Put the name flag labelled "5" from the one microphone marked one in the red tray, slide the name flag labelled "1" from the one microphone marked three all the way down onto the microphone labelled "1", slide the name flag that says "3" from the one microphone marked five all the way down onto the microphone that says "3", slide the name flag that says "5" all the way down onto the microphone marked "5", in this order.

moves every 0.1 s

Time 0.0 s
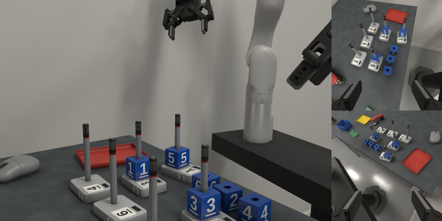C512 R516504504496579438407519531085e594420557 L551520378452581534562505578085e643419397

L500500500500500500479
L497501504
L492503511
L486507522500501499500
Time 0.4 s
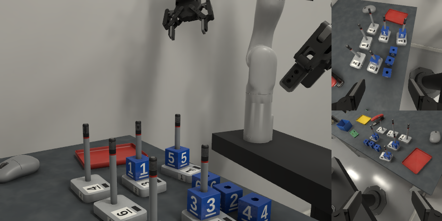C512 R516504504496579438407519531085e594420557 L548521382452581534562504578069e643419397

L480509531500502499500
L475511537
L473511540500502500500
L473512541500502499500
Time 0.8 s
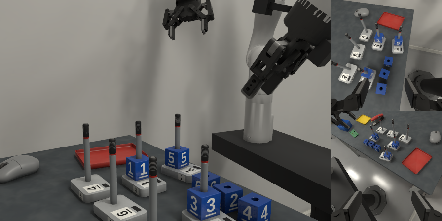C512 R516504504496579438407519531085e594420557 L537526398455582536565503576064e638420395

L472512541500501499500
L472511541500501500500
L472511541500502500500
L473512541501502500500
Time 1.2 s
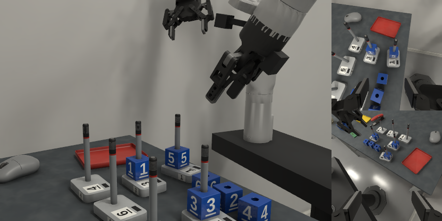C512 R516504504496579438407519531085e594420557 L525531416457582538567501574064e627422393

L472512541501502500500
L473511539500501499500
L474511538500501499500
L480509531500501500500
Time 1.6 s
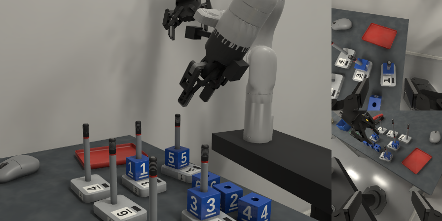C512 R516504504496579438407519531085e594420557 L514536433459583539569499573064e613426395

L486506520
L492502511
hold
L499500500
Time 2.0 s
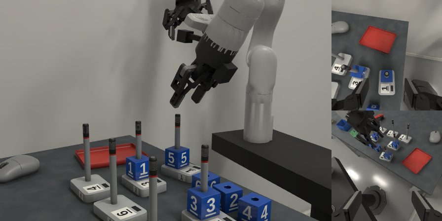C512 R516504504496579438407519531085e594420557 L511537437459582539569500573064e608428397

hold
L500500500500501500500
L500505500
L499514501
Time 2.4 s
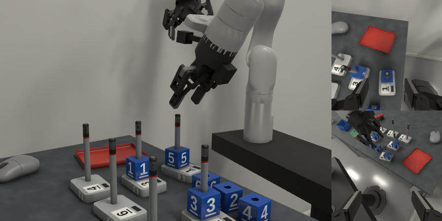C512 R516504504496579438407519531085e594420557 L511539437459582539570500572064e608428396

L498527502
L496538503
L496544504
L496545504500499500500
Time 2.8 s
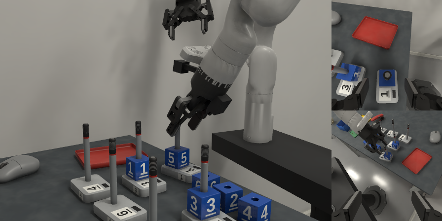C512 R516504504496579438407519531085e594420557 L509556439460583539569500572064e597434393

L496540504
L498533503
L498524502
L498517502
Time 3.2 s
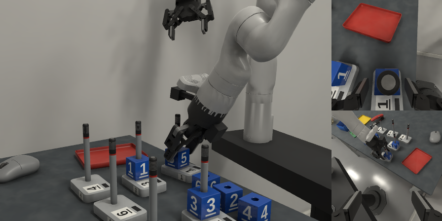C512 R516504504496579438407519531085e594420557 L508569440459583539569500572064e587442388

L499510501
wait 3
L500500500500500500460
L500500500500500500460
L500500500500500500460
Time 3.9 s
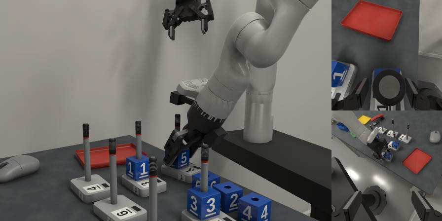C512 R516504504496579438407519531085e594420557 L508571440459583539569500572064e585443386

hold
hold
L500500500500500500460
L500500500500500500460
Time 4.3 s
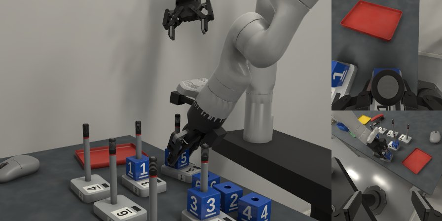C512 R516504504496579438407519531085e594420557 L508571440459583539569500572039e585443387

L500500500500500500490
L500498500500500500490
L500492500500500500490
L500482500e512488510
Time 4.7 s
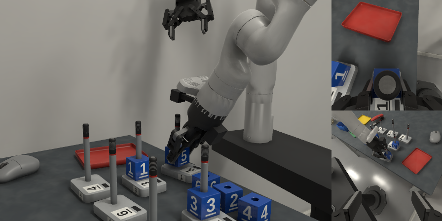C512 R516504504496579438407519531085e594420557 L508568440459583539569500573039e586443387

L500470500e521482517
L500462500e526479520
L499455500500500500500e529478520
L499454500e529481518
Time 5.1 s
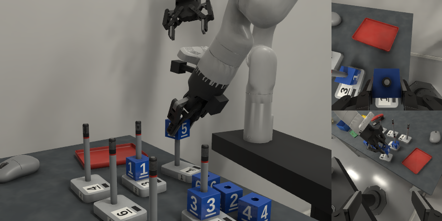C512 R516504504496579438407519531085e594420557 L508551440459582539569500573039e596434394

L500459500
L500466501
L498471502
L493474504
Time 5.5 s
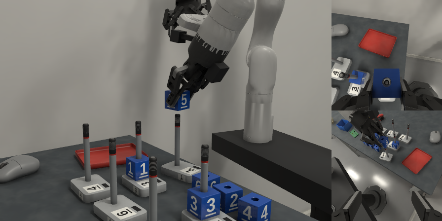C512 R516504504496579438407519531085e594420557 L507536441459582539569500573039e606429399

L482481510500498500500
L471489517500497500500
L463499523500497500500
L458506524500496500500
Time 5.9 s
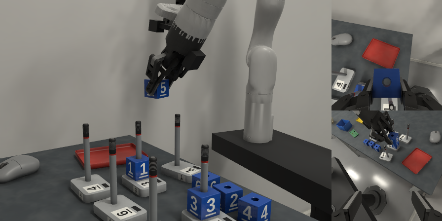C512 R516504504496579438407519531085e594420557 L494532448458583537566500575039e599432405

L458513525500496500500
L460519524500496501500
L464526522500496502500
L468533519500497502500
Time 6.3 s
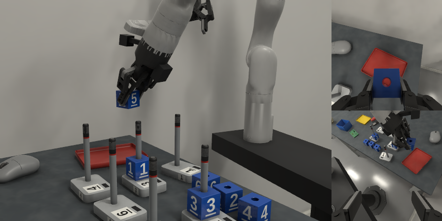C512 R516504504496579438407519531085e594420557 L477542458456583535561500579039e584442414

L473539516500498501500
L477542513500498501500
L482540510501498501500
L486535508
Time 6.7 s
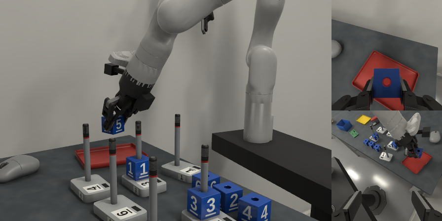C512 R516504504496579438407519531085e594420557 L468559464455583534559500580039e572454419

L490526504500499501500
L494516503
L498507501500499500500
hold
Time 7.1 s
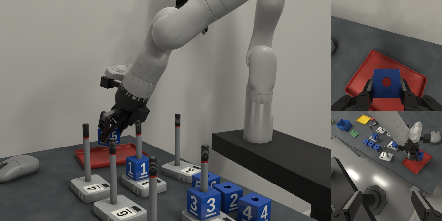C512 R516504504496579438407519531085e594420557 L466566465454582533558500581039e568460420

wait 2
L500500500
L500501500
L500508500
L500515500e495507503
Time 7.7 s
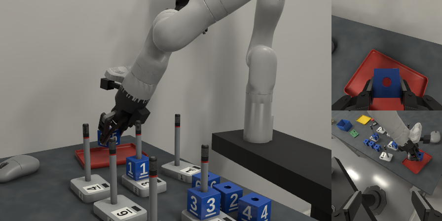C512 R516504504496579438407519531085e594420557 L465568465454583533558500581039e567460420

L500518499
L500514500
L500511500
L501509500
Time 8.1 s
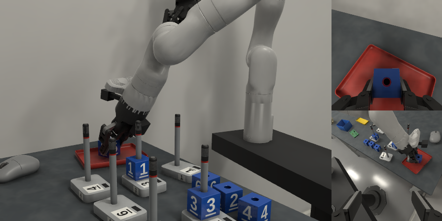C512 R516504504496579438407519531085e594420557 L466574465454582533558500581039e565463421

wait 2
L500501500
hold
L500501500500500500525
hold
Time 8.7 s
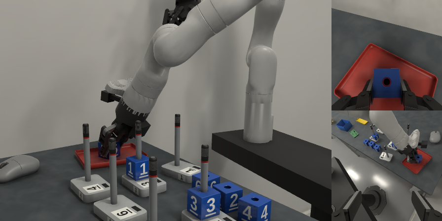C512 R516504504496579438407519531085e594420557 L465574465454582533558500581039e565464421

hold
hold
hold
hold
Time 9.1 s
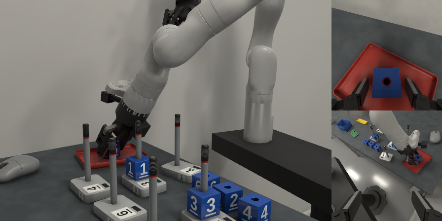C512 R516504504496579438407519531085e594420557 L466575465454583533558500581064e565464421

L500498500
L500490500
L500480499
L501467496500501500500
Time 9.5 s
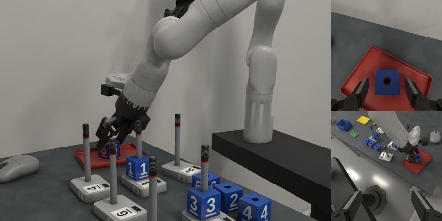C512 R516504504496579438407519531085e594420557 L466568465454582533558500581064e566462421

L505461491499503499500
L510459481499504499500
L514462473500506499500
L516464468500507500500
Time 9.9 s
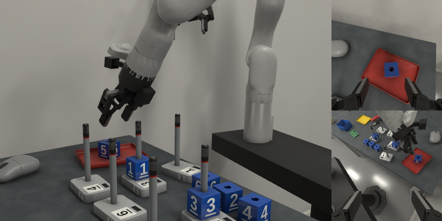C512 R516504504496579438407520531085e594420557 L470551455457583536564500577064e573452414

L517466467500508500500
L519469466501508499500
L520475461501508499500
L522484459500510499500
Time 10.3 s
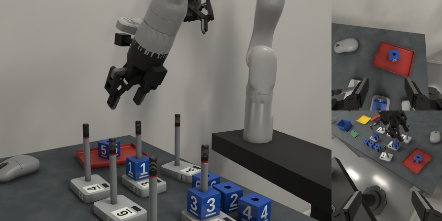C512 R516504504496579438407520531085e594420557 L479538440461583541573501569064e582444400

L523491458500510499500e512493470
L522499458500510499500e510497472
L520503462501509499500
L515506473501507499500
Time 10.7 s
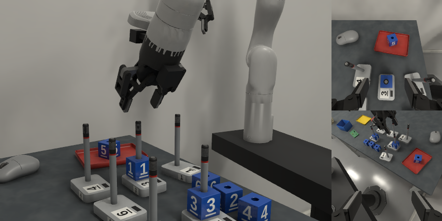C512 R516504504496579438407520531085e594420557 L488538423467583545581500558064e587441388

L509506483
L504503494500502499500
hold
hold
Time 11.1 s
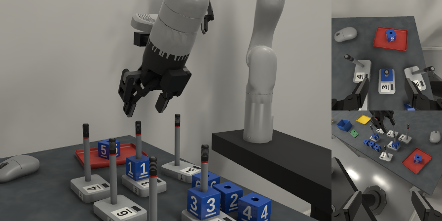C512 R516504504496579438407519531085e594420557 L490539420469583546583500556064e587442384

L500500500500500500500
L500502500
L499509501
L498519502
L498532504
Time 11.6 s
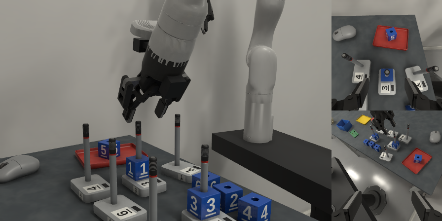C512 R516504504496579438407519531085e594420557 L489543420469583546583500556064e585444383

L497539506
L496544506500499500500
L496541506
L498534505
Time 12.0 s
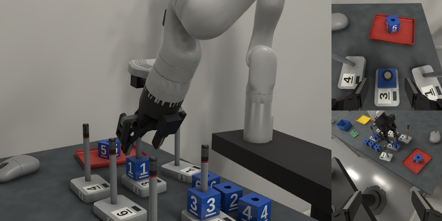C512 R516504504496579438407519531085e594420557 L488561423469583546583500556064e578451381

L498527503
L498519502
L499513501
L500506501
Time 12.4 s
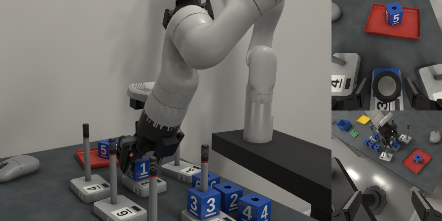C512 R516504504496579438407519531085e594420557 L487570424469583546583500556064e574456380

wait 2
L500500500500500500460
L500500500500500500460
L500500500500500500460
hold
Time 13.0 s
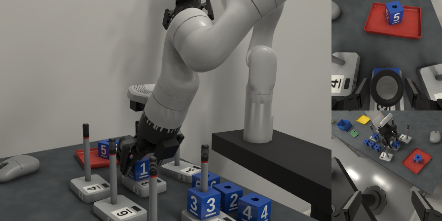C512 R516504504496579438407519531085e594420557 L487571424469583546583500556063e574456380

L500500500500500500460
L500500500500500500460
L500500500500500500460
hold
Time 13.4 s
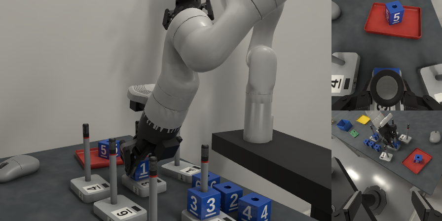C512 R516504504496579438407519531085e594420557 L487571424469583546583500556039e574456380

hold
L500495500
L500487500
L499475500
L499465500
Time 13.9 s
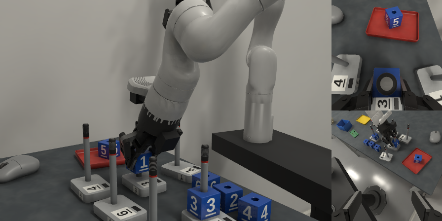C512 R516504504496579438407519531085e594420557 L487565424468583546582500557040e576453381

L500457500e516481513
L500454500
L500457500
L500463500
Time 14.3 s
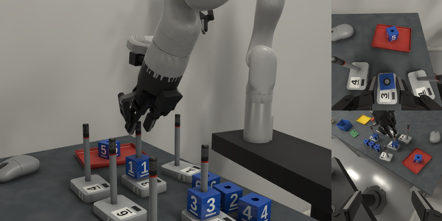C512 R516504504496579438407519531085e594420557 L487546424468583546582500557027e583445385

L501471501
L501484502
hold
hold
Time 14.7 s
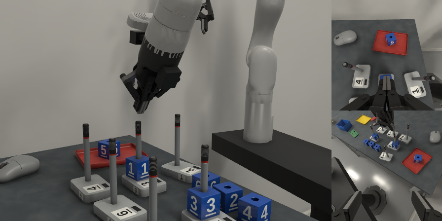C512 R516504504496579438407519531085e594420557 L487538424469583546583500556000e586443387

hold
L500500500500500500540
L500500500500500500540
L500500500500500500540
L500500500500500500540
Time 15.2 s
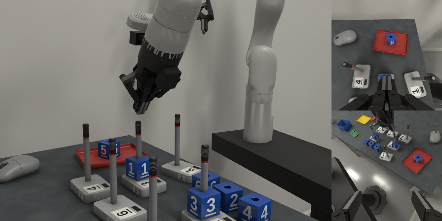C512 R516504504496579438407519531085e594420557 L487538424469583546583500556006e586443387

L500500500500500500540
L500500500500500500540
L500500500500500500531
hold
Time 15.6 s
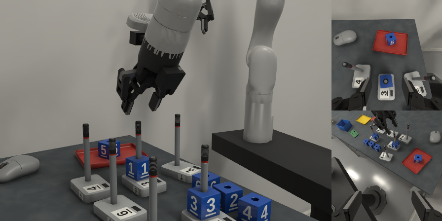C512 R516504504496579438407519531085e594420557 L487538424469583546583500556062e586443387

hold
hold
L500501500
L500507500500499500500
L500515500
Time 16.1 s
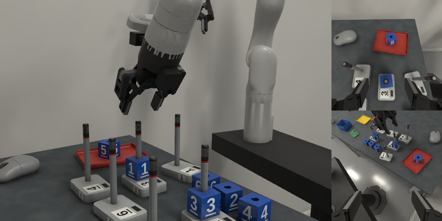C512 R516504504496579438407519531085e594420557 L487539424468583546582500557065e585443387

L500528500500497500500
L500538499500496500500
L500545500500495500500
L500544499500495500500
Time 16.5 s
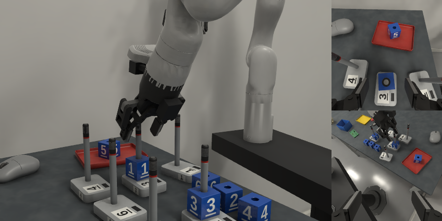C512 R516504504496579438407519531085e594420557 L487555424466583544579500561065e581447385

L500537500500496500500
L500530499500496501500
L500521500
L501516499500498500500
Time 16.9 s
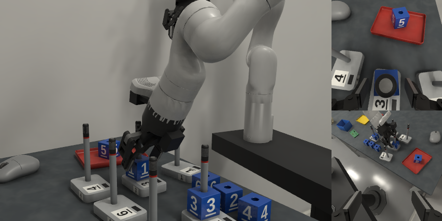C512 R516504504496579438407519531085e594420557 L487568424464583542576500565065e576452382

L500508498
L500503500
hold
hold
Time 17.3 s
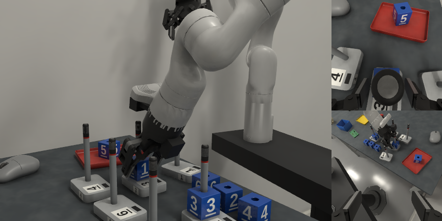C512 R516504504496579438407519531085e594420557 L487571424463583542575500566065e576453382

L500500499500500500460
L500500499500500500460
L500500500500500500460
hold
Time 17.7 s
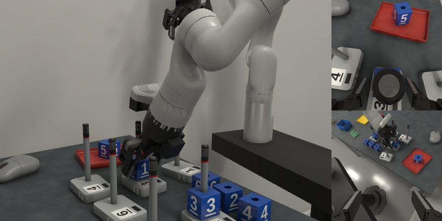C512 R516504504496579438407519531085e594420557 L487571424463583542575500566061e576453382

hold
L500500500500500500460
L500500500500500500460
L500500500500500500490
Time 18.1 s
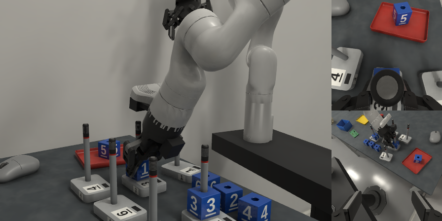C512 R516504504496579438407519531085e594420557 L487571424464583542575500566039e575453382

L500499500500500500490
L500492500500500500490
L499483500
L499470499
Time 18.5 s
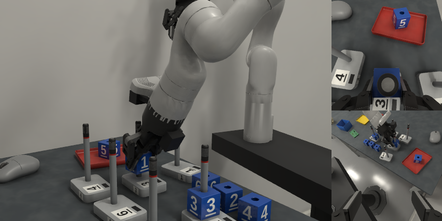C512 R516504504496579438407519531085e594420557 L487566424464583542575500566039e577451383

L500459500
L500452500e519479515
L500450500
L500457500
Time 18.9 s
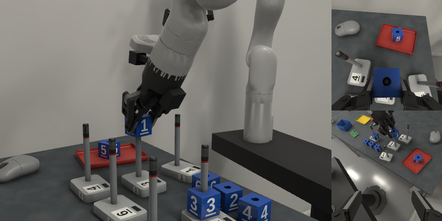C512 R516504504496579438407519531085e594420557 L487545424463583542575500566039e585443388

L500465500
L505472505500500500500
L511474509500498500500
L522483517500496500500
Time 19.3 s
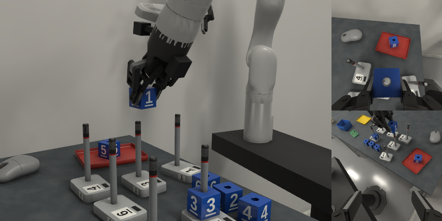C512 R516504504496579438407519531085e594420557 L490533426462583541574500568039e592437391

L531496524500495500500
L535506528500494500500
L533510527499494500500
L526512519499496500500
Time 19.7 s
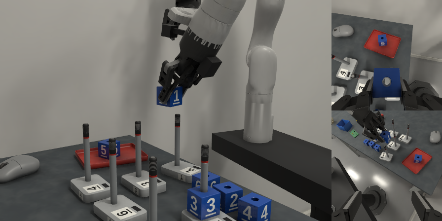C512 R516504504496579438407520531085e594420557 L505536438459583538568500573039e604430398

L517512512500498500500
L508507505
L503503503
hold
hold
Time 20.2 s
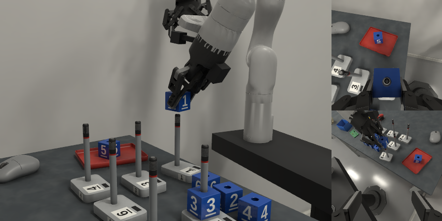C512 R516504504496579438407520531085e594420557 L508538440459583537567500574039e606428399

L500503500
L500505500
L500507500
L500508500500499501500
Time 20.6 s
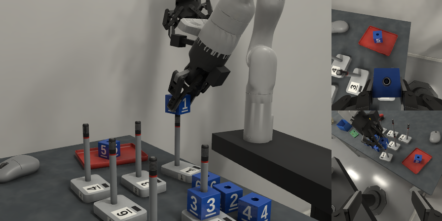C512 R516504504496579438407519531085e594420557 L508540440459583537567500574039e605429399

L500514500
L500520500
L500529500
L500536500
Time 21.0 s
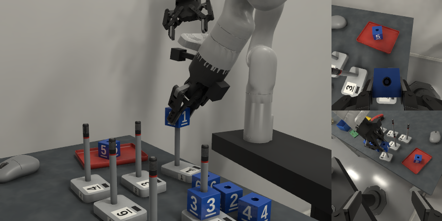C512 R516504504496579438407519531085e594420557 L508549440458583537567500575039e600432397

L500540500501500500500
L500539500
L501532500
L501524500
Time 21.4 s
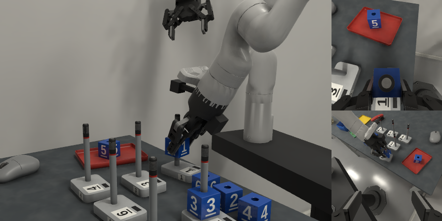C512 R516504504496579438407519531085e594420557 L508565440458583538567500575039e589440390

L500516500
L500512500
L500506499
hold
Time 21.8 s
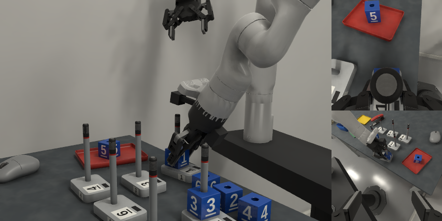C512 R516504504496579438407519531085e594420557 L508571440458582538567500575039e585443386

hold
hold
L500501500500500500525
hold
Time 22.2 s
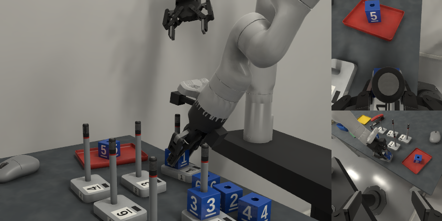C512 R516504504496579438407519531085e594420557 L508571440458583538567500575039e585443387

hold
hold
hold
hold
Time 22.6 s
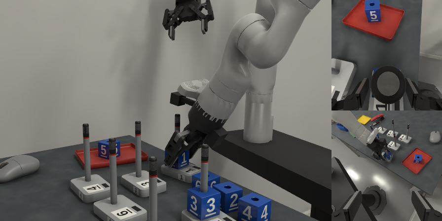C512 R516504504496579438407519531085e594420557 L508571440458583538567500575064e585443387

L500495500
L501487499
L502475498
L504463497e529476520
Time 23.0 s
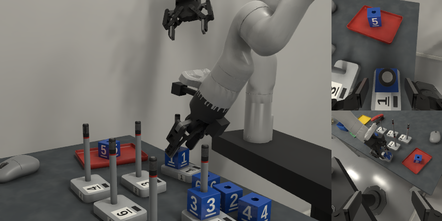C512 R516504504496579438407519531085e594420557 L509563439458583538566500575064e589440388

L504454496e535474523
L505451497e536476519
L506454493499498499500e536480515
L506457487499494499500e536482514
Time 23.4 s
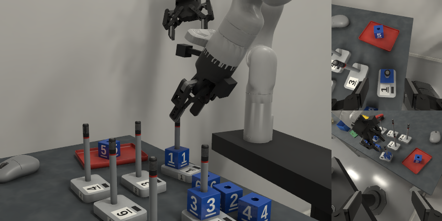C512 R516504504496579438407519531085e594420557 L511542437457583536564500576064e605429396

L506468482500489499500
L505481479500485500500
L505492478500483500500
L505497476500483500500
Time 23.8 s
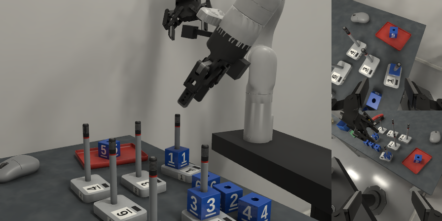C512 R516504504496579438407520531085e594420557 L513535427450583526545500589064e617424401

L504499477500483500500
L504501479499483500500
L504501480499484500500
L504502481499485500500
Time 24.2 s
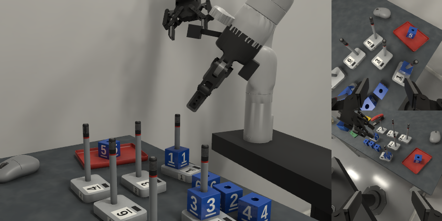C512 R516504504496579438407520531085e594420557 L515535418445583513522500598064e622422406

L504503481499486499500
L504502483500487500500
L503502482500487500500
L503503483499487500500
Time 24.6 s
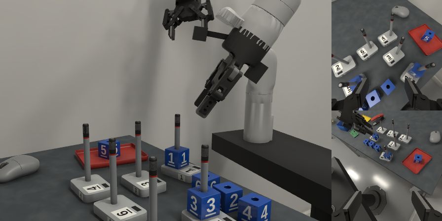C512 R516504504496579438407519531085e594420557 L517536410444583502502499600064e624422410

L503503483499487500500
L504503483499486499500
L503503482499486499500
L503503481499486500500
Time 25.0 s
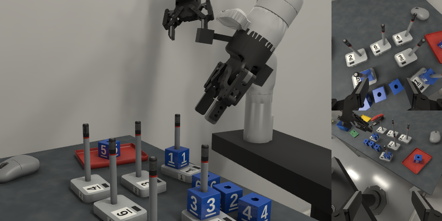C512 R516504504496579438407519531085e594420557 L518537402445583490481500598064e624422416

L504503479500484500500
L505503479500483500500
L504503478499483499500
L504503479499484499500
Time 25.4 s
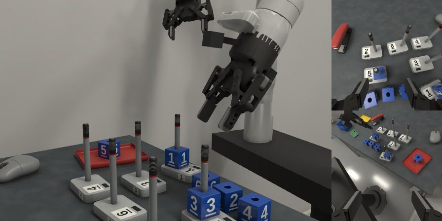C512 R516504504496579438407520531085e594420557 L520538393450583477457499590064e622424424

L503502483499487500500
L503502488499491500500
L501501493499495500500
hold
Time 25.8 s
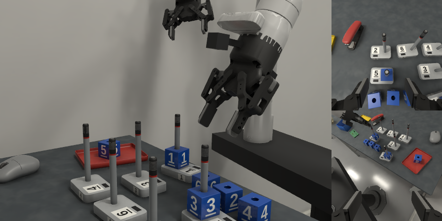C512 R516504504496579438407519531085e594420557 L521539388453583471447500585064e620426429

L500500499500499500500
L500500500
hold
L500505500
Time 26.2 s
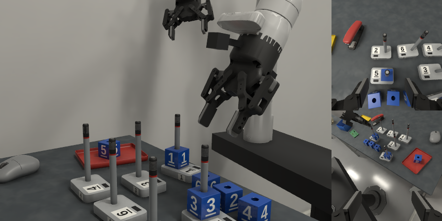C512 R516504504496579438407519531085e594420557 L521539388453583470446500584064e620426429

L499513499
L497524498
L495534497
L495541497500501500500
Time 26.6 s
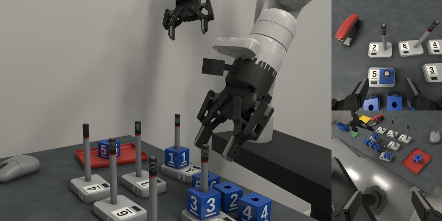C512 R516504504496579438407519531085e594420557 L519551387453583470446500584064e612429431

L495544496
L495540497
L497532498
L498523498
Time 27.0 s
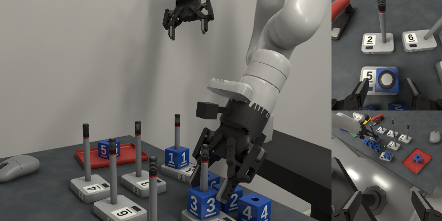C512 R516504504496579438407519531085e595420557 L518567386453583470447501585064e598436432

L498517499
L499511500
hold
hold
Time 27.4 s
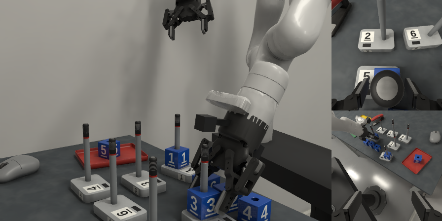C512 R516504504496579438407519531085e594420557 L517571386453583470447500585064e593439431

hold
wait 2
L500500500500501500460
L500500500500501500460
L500500499500500500460
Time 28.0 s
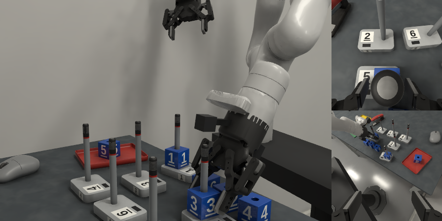C512 R516504504496579438407519531085e594420557 L517571386453583471448500585064e593439430

hold
L500500500500500500460
L500500501500500500460
L500500500500500500490
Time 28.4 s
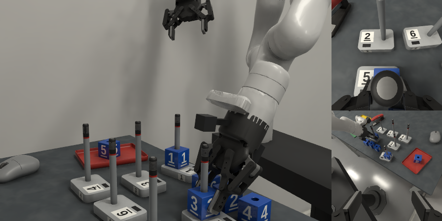C512 R516504504496579438407519531085e594420557 L517570386453583471448500585039e593439431

L500500500500500500490
L500496500500500500490
L500488500
L500476500
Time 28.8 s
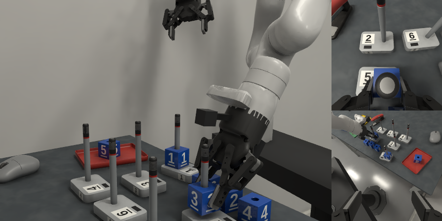C512 R516504504496579438407519531085e594420557 L517567386453583471448500585039e595437430

L500464500
L499456500
L499452500
L500455500
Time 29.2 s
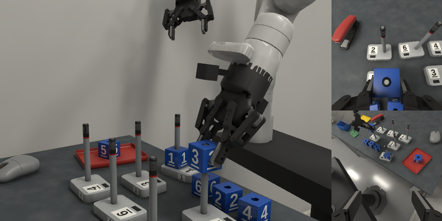C512 R516504504496579438407520531085e594420557 L517548386453583471448500585039e609430429

L500462500
L498470501500501500500
L496474504500504500500
L493479508500507500500
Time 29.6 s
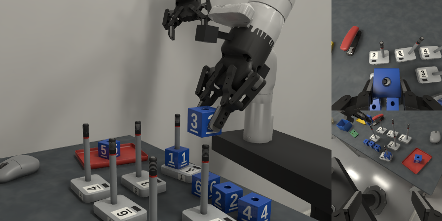C512 R516504504496579438407520531085e594420557 L516535387451583473452500587039e618425425

L489486512500511500500
L487492515500514500500
L487495516500516500500
L487497516500515501500
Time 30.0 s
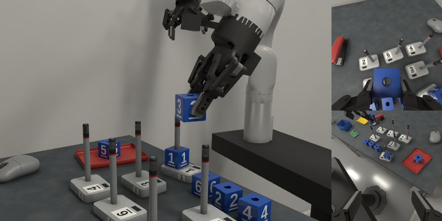C512 R516504504496579438407519531085e594420557 L511531394447583483471501596039e620424419

L488500514501514500500
L488501515501515500500
L489501514501515500500
L489501515501514501500
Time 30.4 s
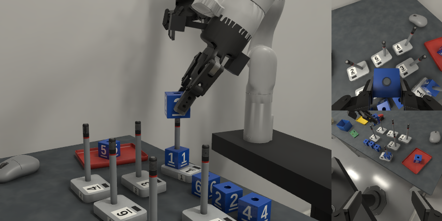C512 R516504504496579438407519531085e594420557 L506532400445583496492500600039e617424413

L488501514500514501500
L488502515500515500500
L488502516501516500500
L487502517501516500500
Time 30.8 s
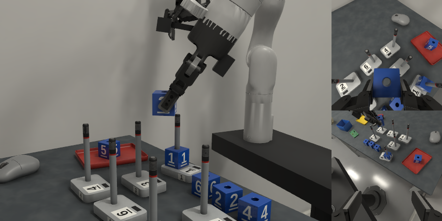C512 R516504504496579438407519531085e594420557 L500532407445583508515501599039e612425406

L486502517501517500500
L486503518501518500500e482508486
L486503517501517500500e481509487
L486504519500518500500
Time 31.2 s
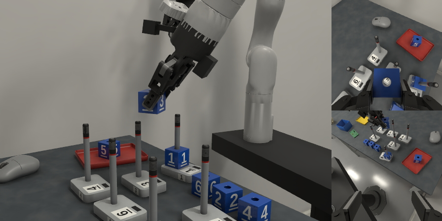C512 R516504504496579438407519531085e594420557 L494533415449583522541500591039e605429400

L486507518500518500500
L486508517501517500500
L487508516501515500500
L490507512501512500500
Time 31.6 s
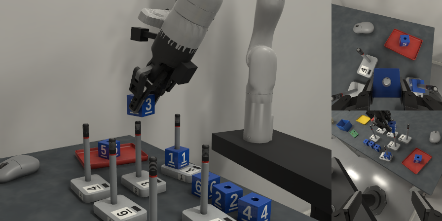C512 R516504504496579438407519531085e594420557 L488537422457583534562500579039e595435394

L494506508500508500500
L497504504500505500500
L498501502
hold
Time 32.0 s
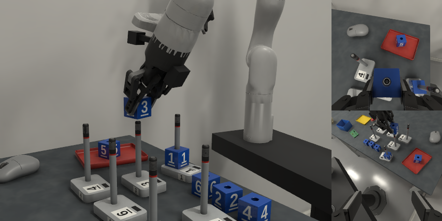C512 R516504504496579438407519531085e594420557 L487538424459583537567500574039e591438393

hold
hold
L501503500
L501506500
L500509500
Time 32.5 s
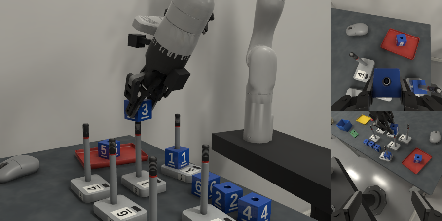C512 R516504504496579438407519531085e594420557 L487540424459583537567500574039e591438392

L500510500
L500514500
L500520500
L500530500
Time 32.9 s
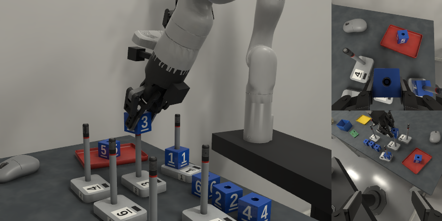C512 R516504504496579438407519531085e594420557 L487547424459583537567500574039e588440391

L501538500
L500540500
L500536500
L500530500
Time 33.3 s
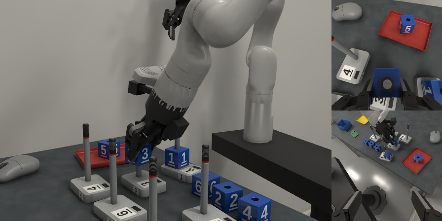C512 R516504504496579438407519531085e594420557 L487564424459584537567500574039e581447387

L500523500
L500515500
L501511500
L500505500
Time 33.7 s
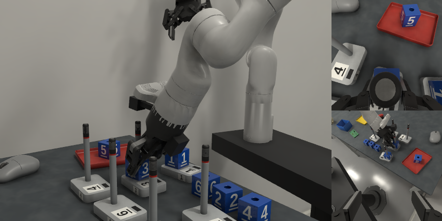C512 R516504504496579438407519531085e594420557 L487570424459583537567500575039e577450385

hold
hold
hold
L501501500500500500525
hold
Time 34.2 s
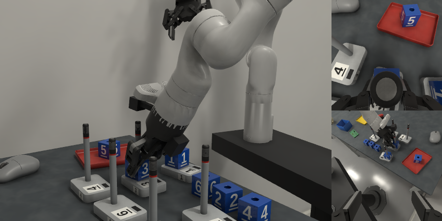C512 R516504504496579438407519531085e594420557 L487570424459583537567500575039e577451384

hold
L500501500
hold
hold
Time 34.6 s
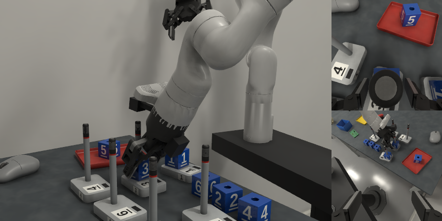C512 R516504504496579438407519531085e594420557 L487571424459583537567500575064e577451384

L500495500
L501486499
L502473498
L503461496
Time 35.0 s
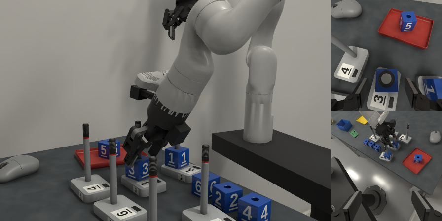C512 R516504504496579438407519531085e594420557 L488563423459583537567500575064e580447385

L505453496e524477513
L505449496
L502451502
L496454511500499500500
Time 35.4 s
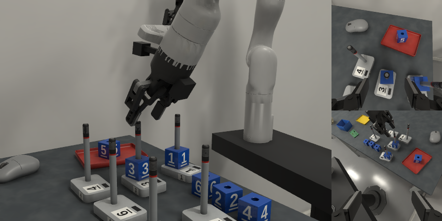C512 R516504504496579438407519531085e594420557 L489541423458583537566500575064e591438390

L489467525500498499500
L482483535500497500500
L478500543500497500500
L477511545500497500500
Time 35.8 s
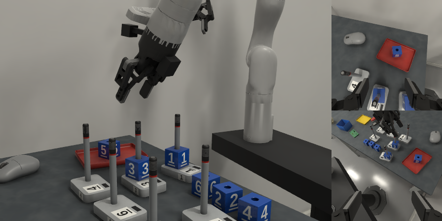C512 R516504504496579438407519531085e594420557 L481535439457583535563500578064e589438400

L477519544500497501500
L480528540500497501500
L483533536500497501500
L485535532
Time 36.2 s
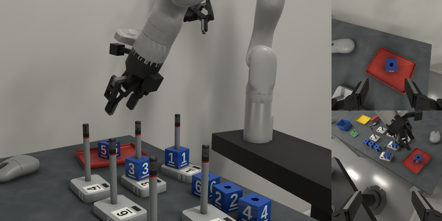C512 R516504504496579438407519531085e594420557 L473547456455583534560500580064e579446412

L488531525500498501500
L492524516
L496512509
L498506504
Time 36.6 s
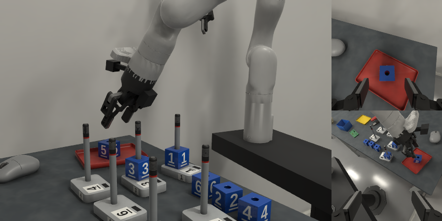C512 R516504504496579438407519531085e594420557 L470555462454583533559500581064e573452417

hold
hold
hold
L499507500
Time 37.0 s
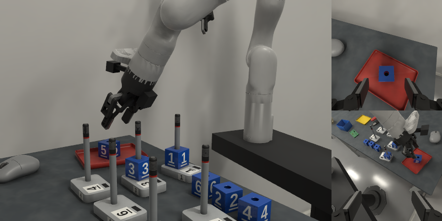C512 R516504504496579438407519531085e594420557 L470556462454582533559500581064e573453418

L497515502
L495526503500499499500
L493530505
L494528505
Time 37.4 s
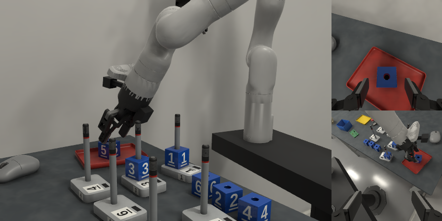C512 R516504504496579438407519531085e594420557 L467567464455583533558500581064e568458419

L495523504
L495515502
L497512501
L499508500
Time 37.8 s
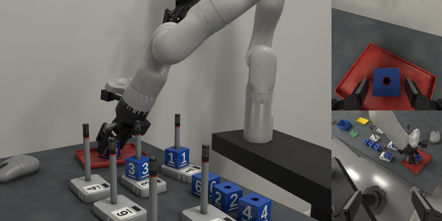C512 R516504504496579438407519531085e594420557 L466574465455583533558500581064e565463419

hold
L500500500
hold
hold
hold
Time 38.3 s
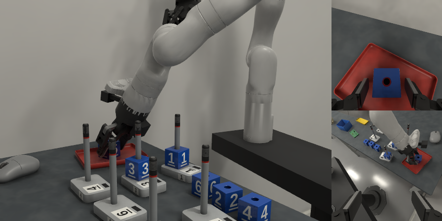C512 R516504504496579438407519531085e594420557 L466574465454583533558500581064e564464419

L500499500500500500460
L500500500500500500460
L500500500500500500460
hold
L500500500500500500460
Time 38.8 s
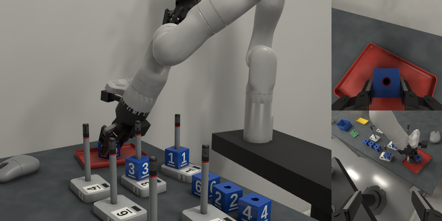C512 R516504504496579438407519531085e594420557 L466574465454583533558500581040e564464419

L500500500500500500460
L500500500500500500490
L500500500500500500490
L500496500500500500490e503497503
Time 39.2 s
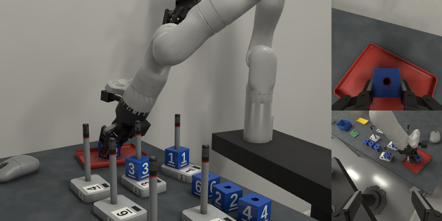C512 R516504504496579438407519531085e594420557 L466574465455583533558500581039e564464420

L500487500e506493504
L501474498500499501500e511486503
L503463494500497500500
L509459486500494500500
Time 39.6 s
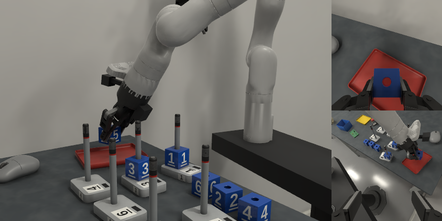C512 R516504504496579438407520531085e594420557 L467562463453582531555500583039e569458421

L515459477500490500500
L519461470500486500500
L520463468499485499500
L522465466499485499500
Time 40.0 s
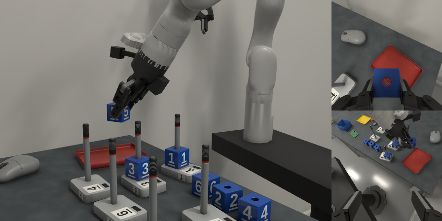C512 R516504504496579438407520531085e594420557 L475545450448582521537500593039e584443422

L524467464499484500500
L525473461500482500500
L525480461500482499500
L526487459499482499500
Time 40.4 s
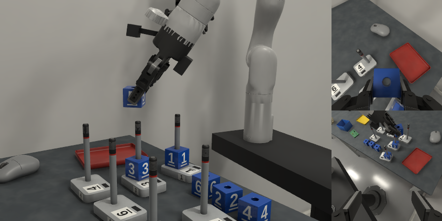C512 R516504504496579438407520531085e594420557 L486534433444582508512499599039e600433424

L526493460499481500500
L526499460499481500500
L527504459499481499500
L527506459499481499500e515498516
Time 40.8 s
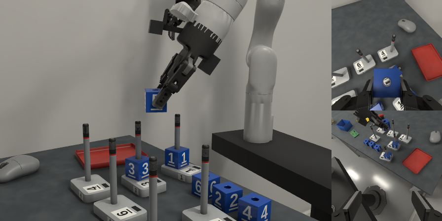C512 R516504504496579438407520531085e594420557 L498533415444583492484499599039e610429427

L526507460499481500500e512499517
L526507460499481500500e509501516
L527507459499481499500e507502515
L526507461499482499500e504503514
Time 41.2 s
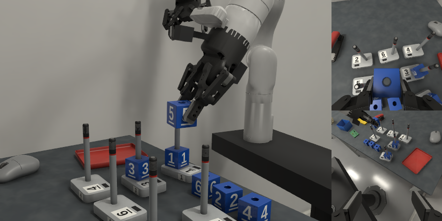C512 R516504504496579438407520531085e594420557 L510536398449583476457499590039e615428433

L523506464499484500500e502504514
L519505471499487499500e499504512
L514504479499490499500
L507503488499494500500
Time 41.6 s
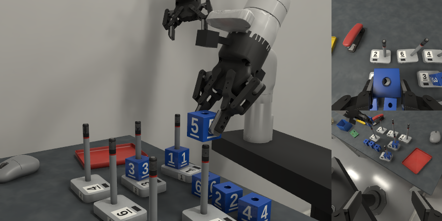C512 R516504504496579438407520531085e594420557 L517538387454583468442499581039e616429436

L503502495
hold
hold
L500503501500500499500
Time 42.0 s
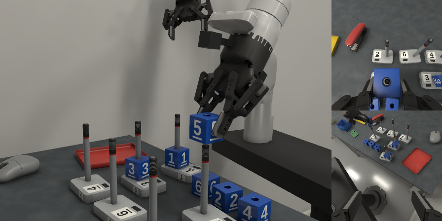C512 R516504504496579438407519531085e594420557 L517538386454582467441500581039e615430437

L499506501
L499508500
L500509499
L501514499
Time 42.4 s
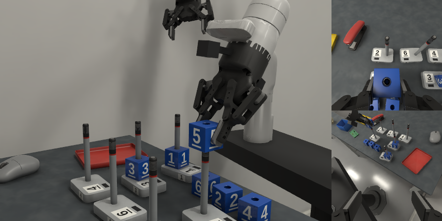C512 R516504504496579438407519531085e594420557 L517542386455583467441500581039e613431438

L500520501
L500529500
L500537500
L500539500
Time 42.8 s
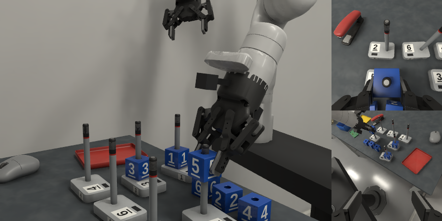C512 R516504504496579438407519531085e594420557 L517556386455583466441501581039e605435439

L501537500
L501531500
L500524500
L500516500
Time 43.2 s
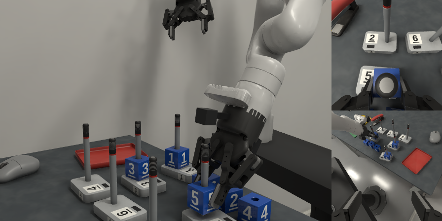C512 R516504504496579438407519531085e594420557 L517569386455583467441500581039e595440438

L500510501
L501505500
hold
hold
L501501500500500500525
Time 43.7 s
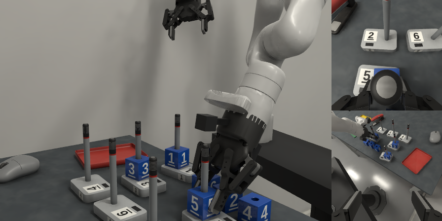C512 R516504504496579438407519531085e594420557 L517570386455583467441500581039e593441437

hold
hold
hold
L499500500
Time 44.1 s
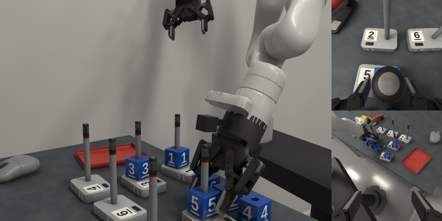C512 R516504504496579438407519531085e594420557 L518571386455583467441500581064e593441437

hold
L500496501
L501488501
L503476503
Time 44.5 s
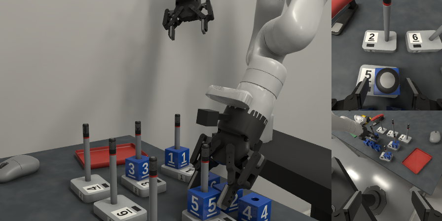C512 R516504504496579438407519531085e594420557 L518567386455583467441500581064e595440438

L504466504
L505457505500500499521
L506453504
L509453506
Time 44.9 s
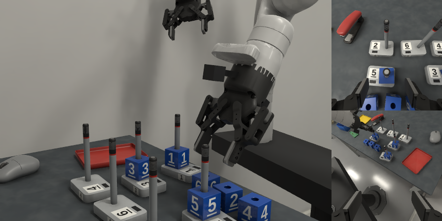C512 R516504504496579438407520531085e594420557 L521548388455583467441500581064e610433439

L511454508
L514457511
L516461512
L515470511
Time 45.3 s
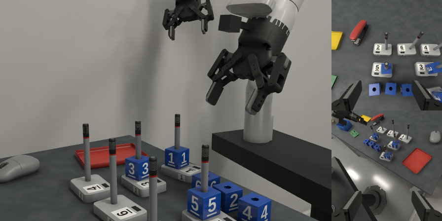C512 R516504504496579438407520531085e594420557 L527530393455583468442499581085e628426439

L511479508
L506488505
hold
hold
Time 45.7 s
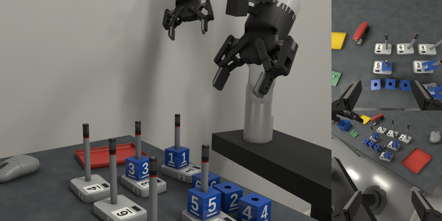C512 R516504504496579438407520531085e594420557 L529526395455583467441500581085e634425438

hold
L500500500
hold
hold
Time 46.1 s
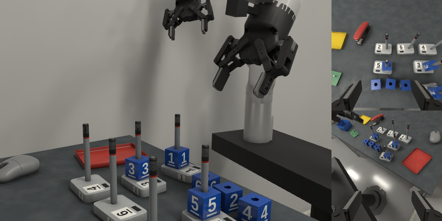C512 R516504504496579438407519531085e594420557 L529526395455583467441500581085e634425438

hold
hold
hold
hold
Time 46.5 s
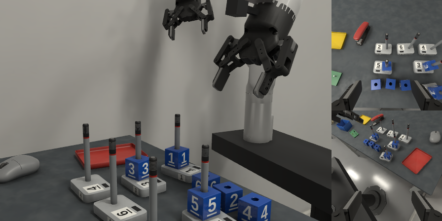C512 R516504504496579438407519531085e594420557 L529526395455583467441500581085e634425438

done
